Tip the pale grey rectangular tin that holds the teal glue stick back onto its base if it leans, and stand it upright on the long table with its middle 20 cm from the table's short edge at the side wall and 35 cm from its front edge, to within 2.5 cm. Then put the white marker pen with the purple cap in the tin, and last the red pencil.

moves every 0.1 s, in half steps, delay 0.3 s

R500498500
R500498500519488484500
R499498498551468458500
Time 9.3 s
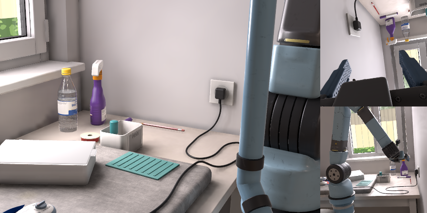C516 R582562571430543558438504422094e584448482

R501498497572456441500
R502498499576454437500
R488502499557462448500
R467508496526476467500
R442518495506486475500
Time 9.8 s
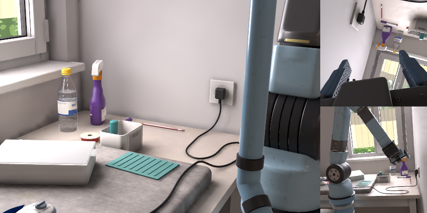C516 R582562571430543558465550421094e584448482

R420526494500488473500
R408530493498486468500
R403532491497484466500
R403532491499484465500
R403532491499484465500
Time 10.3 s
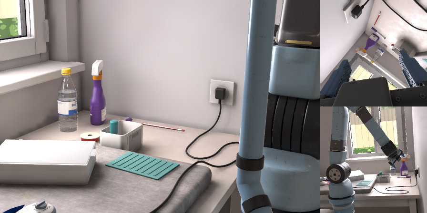C516 R566568570435556551504569428094e577447478

R403532491499482465500
R403530493499482465500
R405530492499484465500
R405530492499484465500
R417526493499486470500
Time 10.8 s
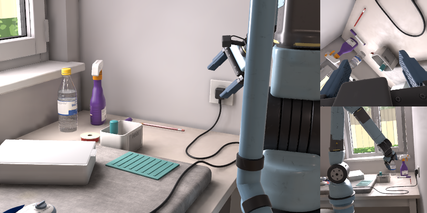C516 R539577568450576541537562430094e569446474

R436520495499490479500
R449514496498492483500
R454512496498492483500
R454512498501492484500
R458512496499492485500
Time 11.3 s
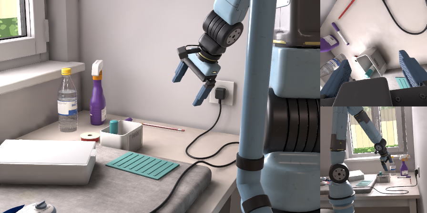C516 R519584567466587535558549435094e565447480

R459512498499492485500e469506519
R459510498499492485500e467506518
R461512497499494485500e461508516
R454512496500494482500e451510515
R450514497500492482500e448512516
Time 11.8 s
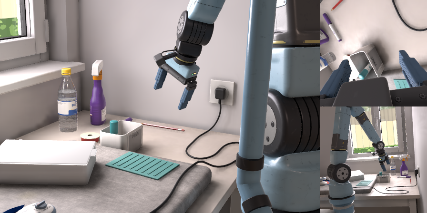C516 R509588566475591533569540439094e559448485

R447514497499490480500e448514521
R440518496498490477500e438518523
R424522494500488471500e419526526
R413526495499484470500e406532525
R413524495499484470500e405538524
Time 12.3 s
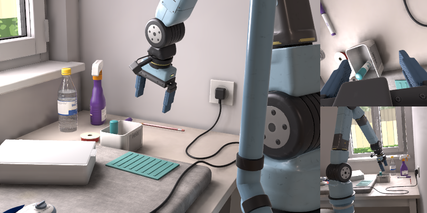C516 R494593565491595530580525445094e543452491

R423522497500486471500e417538520
R441516497500490478500
R463508498500494487500
hold
R496498497
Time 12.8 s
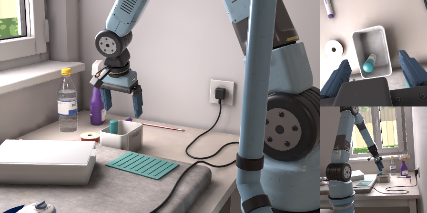C516 R475599565511595529590504456094e524459496

hold
hold
hold
hold
R502494499
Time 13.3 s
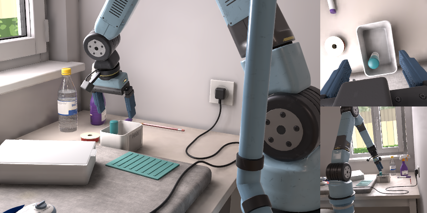C516 R471600564514595529590500457094e519462497

hold
hold
R500498500
hold
hold
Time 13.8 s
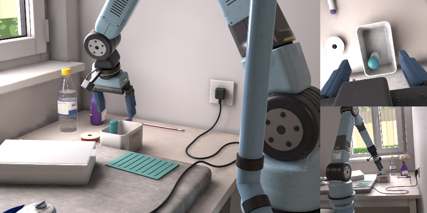C516 R471599564514595529590500457094e519461497

R504506500
R510518502
R513524505
R513524505
R512530507
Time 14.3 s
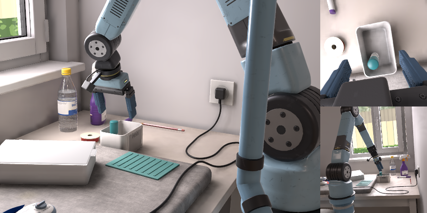C516 R472601565514595529590500457094e519462497

R509540509
R506546513
R506548513
R506544513500498500500
R506536508
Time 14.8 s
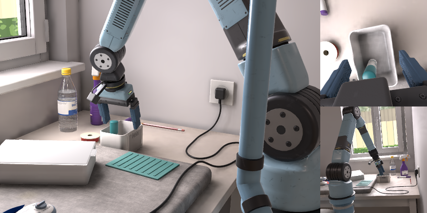C516 R475611567514595529590500457094e513466502

R503520505
hold
hold
R501496497500500500482
hold
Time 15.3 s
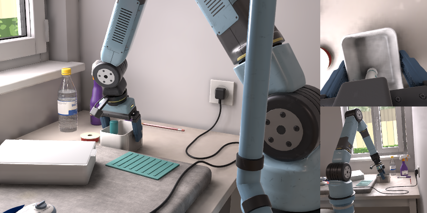C516 R476620570514595529591500458094e508471505

hold
hold
hold
hold
R507490510
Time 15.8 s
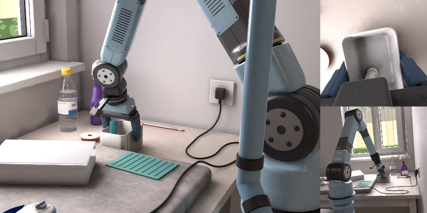C516 R476620569514595529591500458088e508471505

R515482522
R525480533
R527484538
R531490541
R531494541
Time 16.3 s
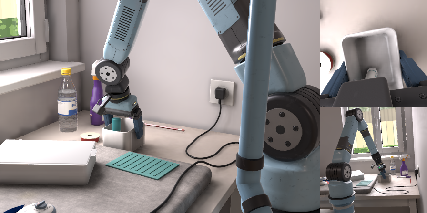C516 R479617573514595529591500458088e511470507

R532496542
R530496543
R529496542
R528498540
R525504534
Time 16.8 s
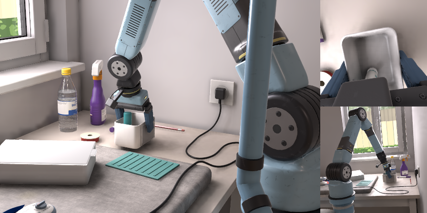C516 R486617584514595529591500458088e514470512

R519508526
R511510513
R504510505
R502506499
hold
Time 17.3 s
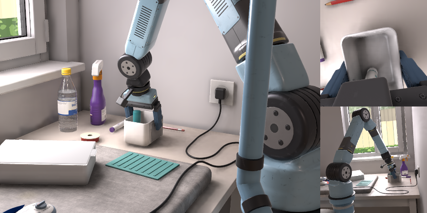C516 R492619593514595529591500458088e517473519

hold
R500500500500500500510
hold
hold
hold
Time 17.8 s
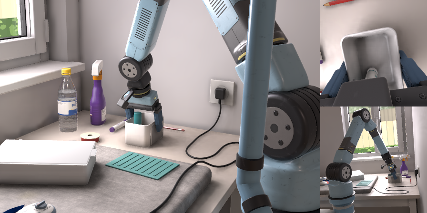C516 R492620593514595529591500458088e517473519

hold
hold
R502474499e518488496
R502450499e531476487
R500426500e538466473
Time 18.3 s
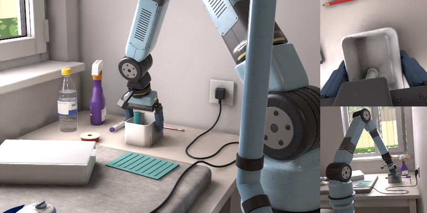C516 R492620593514595529591500458094e516474520

R489422505504500498460e530468470
R461440525507502497460
R427472546511500495460
R410500557513500494460
R410514557513500494465
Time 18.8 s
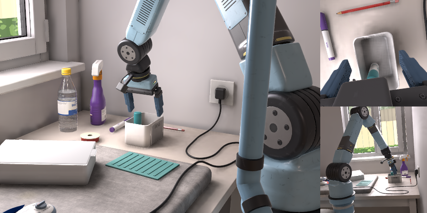C516 R489604595515594532590500457084e523467514

R421536552513500494500
R436550542513500494500
R457550530512500497500
R475538517508498498500
R490518507
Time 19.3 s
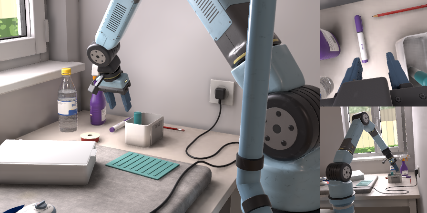C516 R469609608520589540590499457044e508478519

hold
hold
hold
R502514504
R503530507
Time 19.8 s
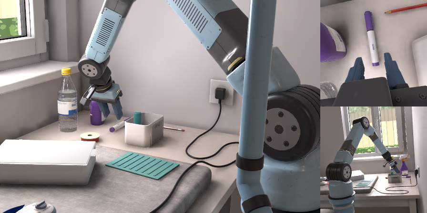C516 R464616612521587544591500458040e498487521

R504542509500502500500
R503538505
R501532502
R502520499
R501510497
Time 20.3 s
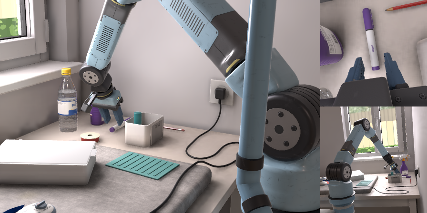C516 R465625614521587544590500457040e494492523

hold
hold
R500496500500500500460
hold
hold
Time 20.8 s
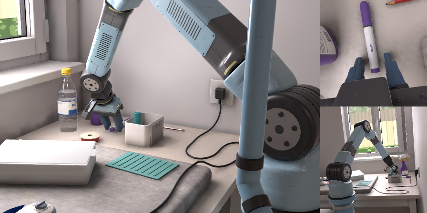C516 R465628613521587544590500457040e493494524

hold
hold
hold
hold
hold
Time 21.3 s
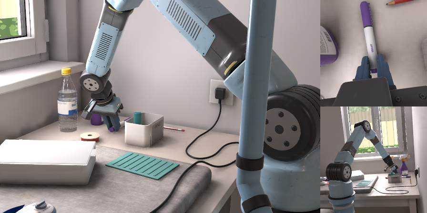C516 R465628614521587544590500457016e493494524

R508482498498504505500
R513466496495508513500
R522448494492512520500
R525438492488514526500e592442520
R528430493485516529500e605440520
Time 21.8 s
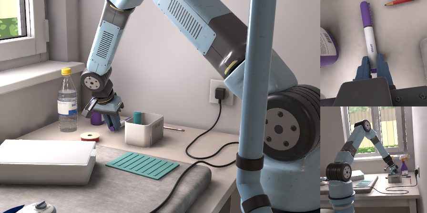C516 R466626614520588543589502455015e494493524

R530428492486518531500e607444515
R527426491486518531500
R530424492486518531500
R528426493486518531500
R528426493486518531500
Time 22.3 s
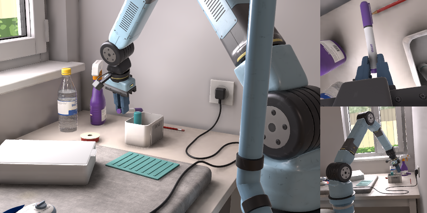C516 R473610612502595532580517442015e516479527

R528428493487518528500
R526432494488516526500
R520448495490512520500
R514464498490516516500
R505480497484548517500
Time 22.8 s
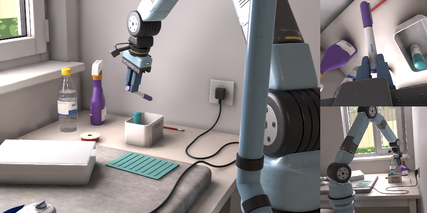C516 R480589610479595521561530426015e545466525

R504492498476582518500
R499498498472600520500e471496485
R500498500470604521500
R502496499470606521500
R502496499473598517500
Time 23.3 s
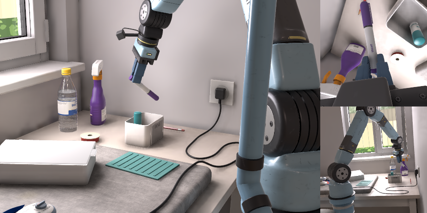C516 R482585610473594518518524405015e548464523

R501496497483562510500
hold
hold
R500496500500500500500
hold
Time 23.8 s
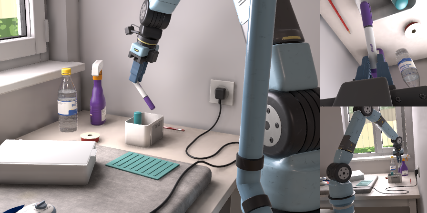C516 R482585610473594518445500417015e540464519

R502500499
R503514496
R506530495
R508546494
R510554493
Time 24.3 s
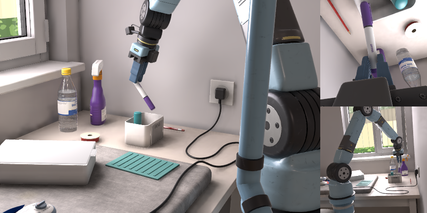C516 R483586610473594519444500417015e540464519

R509556491
R509550491
R508540494
R508528494
R508518494
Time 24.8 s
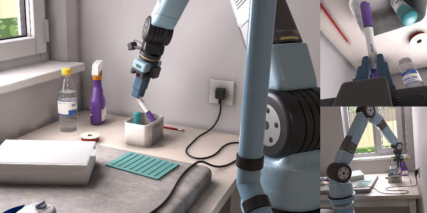C516 R485600608473594518445500417015e539468525

R506516495
hold
hold
hold
R500498500
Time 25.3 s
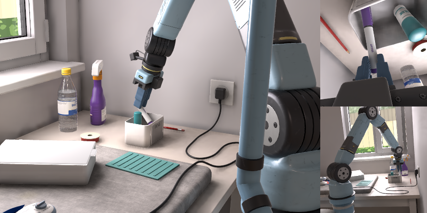C516 R486606607473594518445500417015e539470528

hold
hold
R499498498
hold
hold
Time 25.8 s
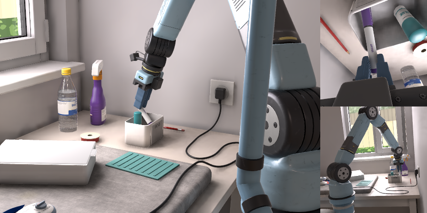C516 R486606607473594518445500417015e539470528

hold
R500498500500500500512
hold
hold
hold
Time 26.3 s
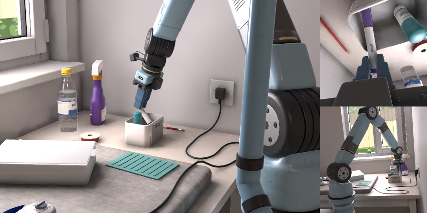C516 R486606607473594518445500417015e539470528

hold
hold
hold
hold
R501494497
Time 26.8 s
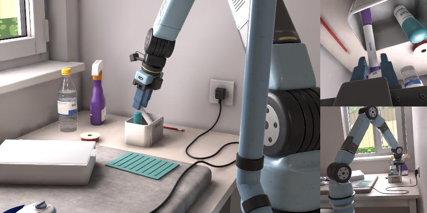C516 R486606607473594518445500417027e539470528

hold
hold
hold
hold
R505478496e514492493
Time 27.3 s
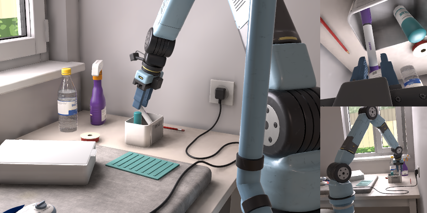C516 R486606607473594518445500417027e539470528

R508460494500500500495e520482482
R518454496e520480477
R528470502500498500500e522486485
R552502515503494501500e532500511
R568534527504490500500e540514536
R578550533505488497500e548524550
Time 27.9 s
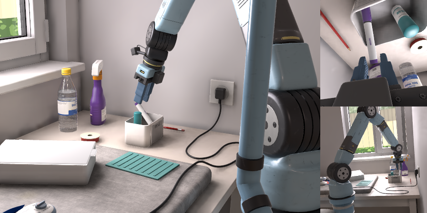C516 R488600606473594518445500417022e542467525

R578552533505488497500
R577550532506490499500
R571546528504490500500
R555536522504492498500
R538524515
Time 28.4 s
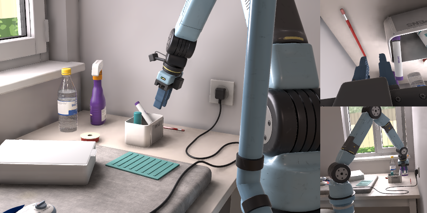C516 R505608613472594520452504412022e553470533

R516510506502498499500
R505500502
hold
R502496499
R502498499
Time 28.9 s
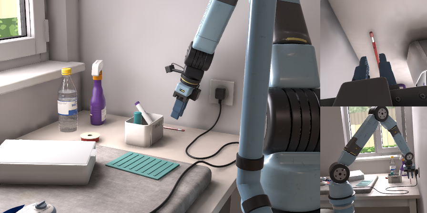C516 R518617618472594520457507410022e562476541

R505512496
R508528494
R510538493
R508540494
R503532496
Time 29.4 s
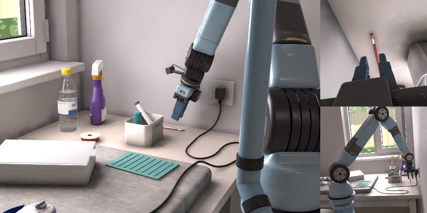C516 R518619618472594521457507410022e562476542

R502522499
R500508500
hold
hold
R502498499500500500478
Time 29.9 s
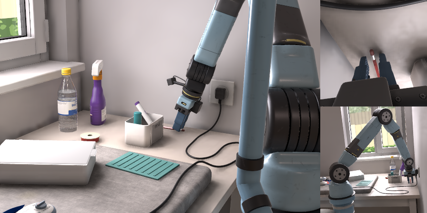C516 R520628617472594521457507410022e564481548

hold
hold
R499496498
hold
hold
hold
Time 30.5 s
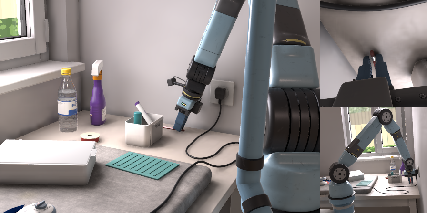C516 R520628617472594521457507410008e564482548

hold
R499476498501496497500
R499450498500490496500
R498422496501484493500
R500408496501480493500e494452445
R497396495502476490500e495452440
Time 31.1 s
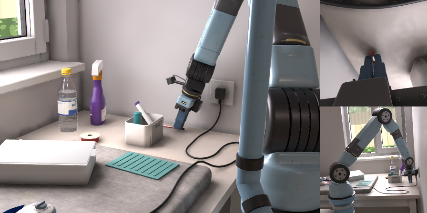C516 R519626617472594520459508409006e564481547

R498392496502476490500
R496390495502476490500
R499392494502478490500
R497392495501476488500
R497392495499476489500
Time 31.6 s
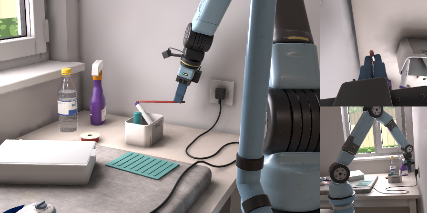C516 R519597616477596516481512403006e561466529

R496392495500476491500
R495394494502476490500
R488404488503472488500
R478422482502468486500
R469452477502466486500e496492482
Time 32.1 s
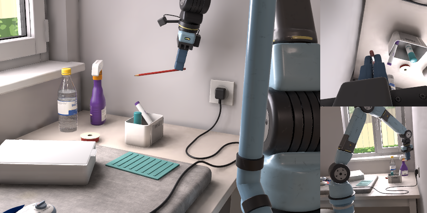C516 R518569615483598513504514401006e560458515

R465480473502466486500
R471506476502468486500
R475524481502466486500
R485538487502466486500
R491544491502466486500
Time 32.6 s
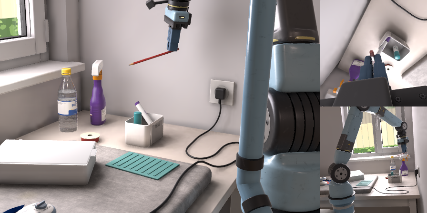C516 R510559609492599511535513407006e558456510

R495550494502468486500
R498554496502468486500
R502554499503466488500
R502556499503466488500
R502554499503468488500
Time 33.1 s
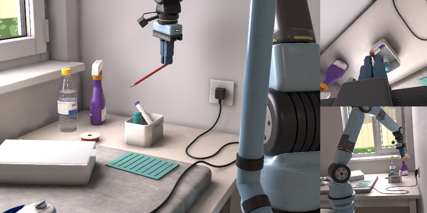C516 R508572607502599512563508423006e554459515

R502550499503472488500
R503538501502478490500
R500522500501484493500
R502510499500492496500
hold
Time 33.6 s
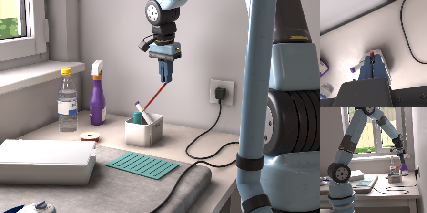C516 R508586607509598516582502443006e550463521

hold
hold
R498518492
R494542487e494512520
R490560485
R490566485
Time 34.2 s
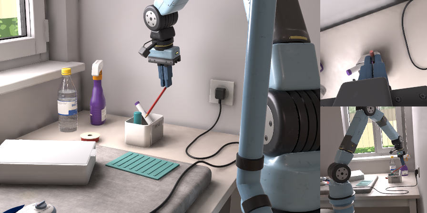C516 R509588607510598516584500446006e549464523

R490558483
R493546486
R492532488
R495522489
R497510493
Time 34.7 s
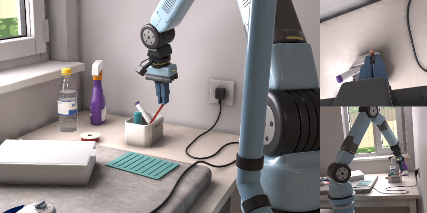C516 R506603604511598516584500446006e546468528

hold
hold
hold
R500496500500500500511
hold
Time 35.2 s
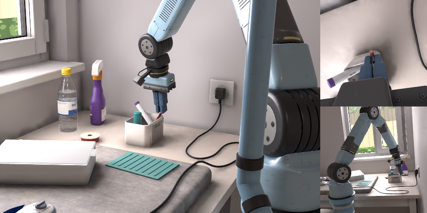C516 R505609602510598516584500446006e543470530

hold
hold
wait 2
R501488497
R500472496
R500452491502500504540
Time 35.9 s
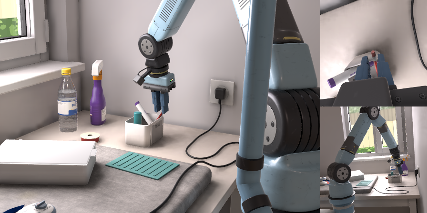C516 R505609602510598516584500446017e543470530

R502440486503498507540
R505428478509496514540
R508420470513496518540
R512416465515496522540
R512420465513494523540
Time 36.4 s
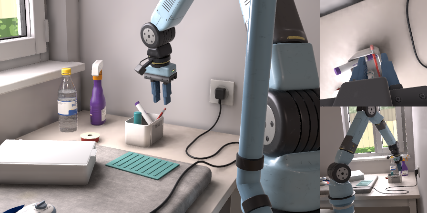C516 R505598600507598518585504447033e546465524

R510434471511496519538
R506450480509496514500
R503470488504498509500
hold
hold
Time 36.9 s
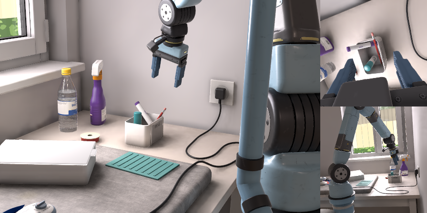C516 R508578592487594530584527453083e560452500

hold
hold
hold
hold
hold
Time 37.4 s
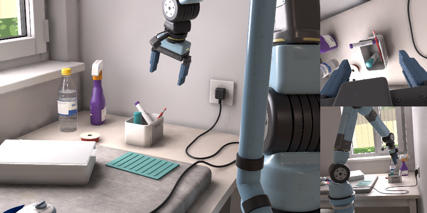C516 R508577591486594531584528453094e561452499

hold
hold
hold
hold
hold
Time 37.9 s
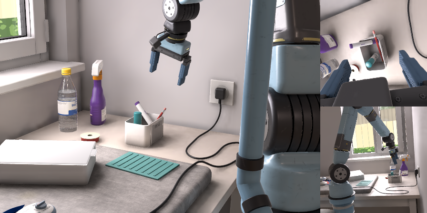C516 R508577591486594531584528453094e561452499

hold
hold
hold
hold
hold
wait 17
done
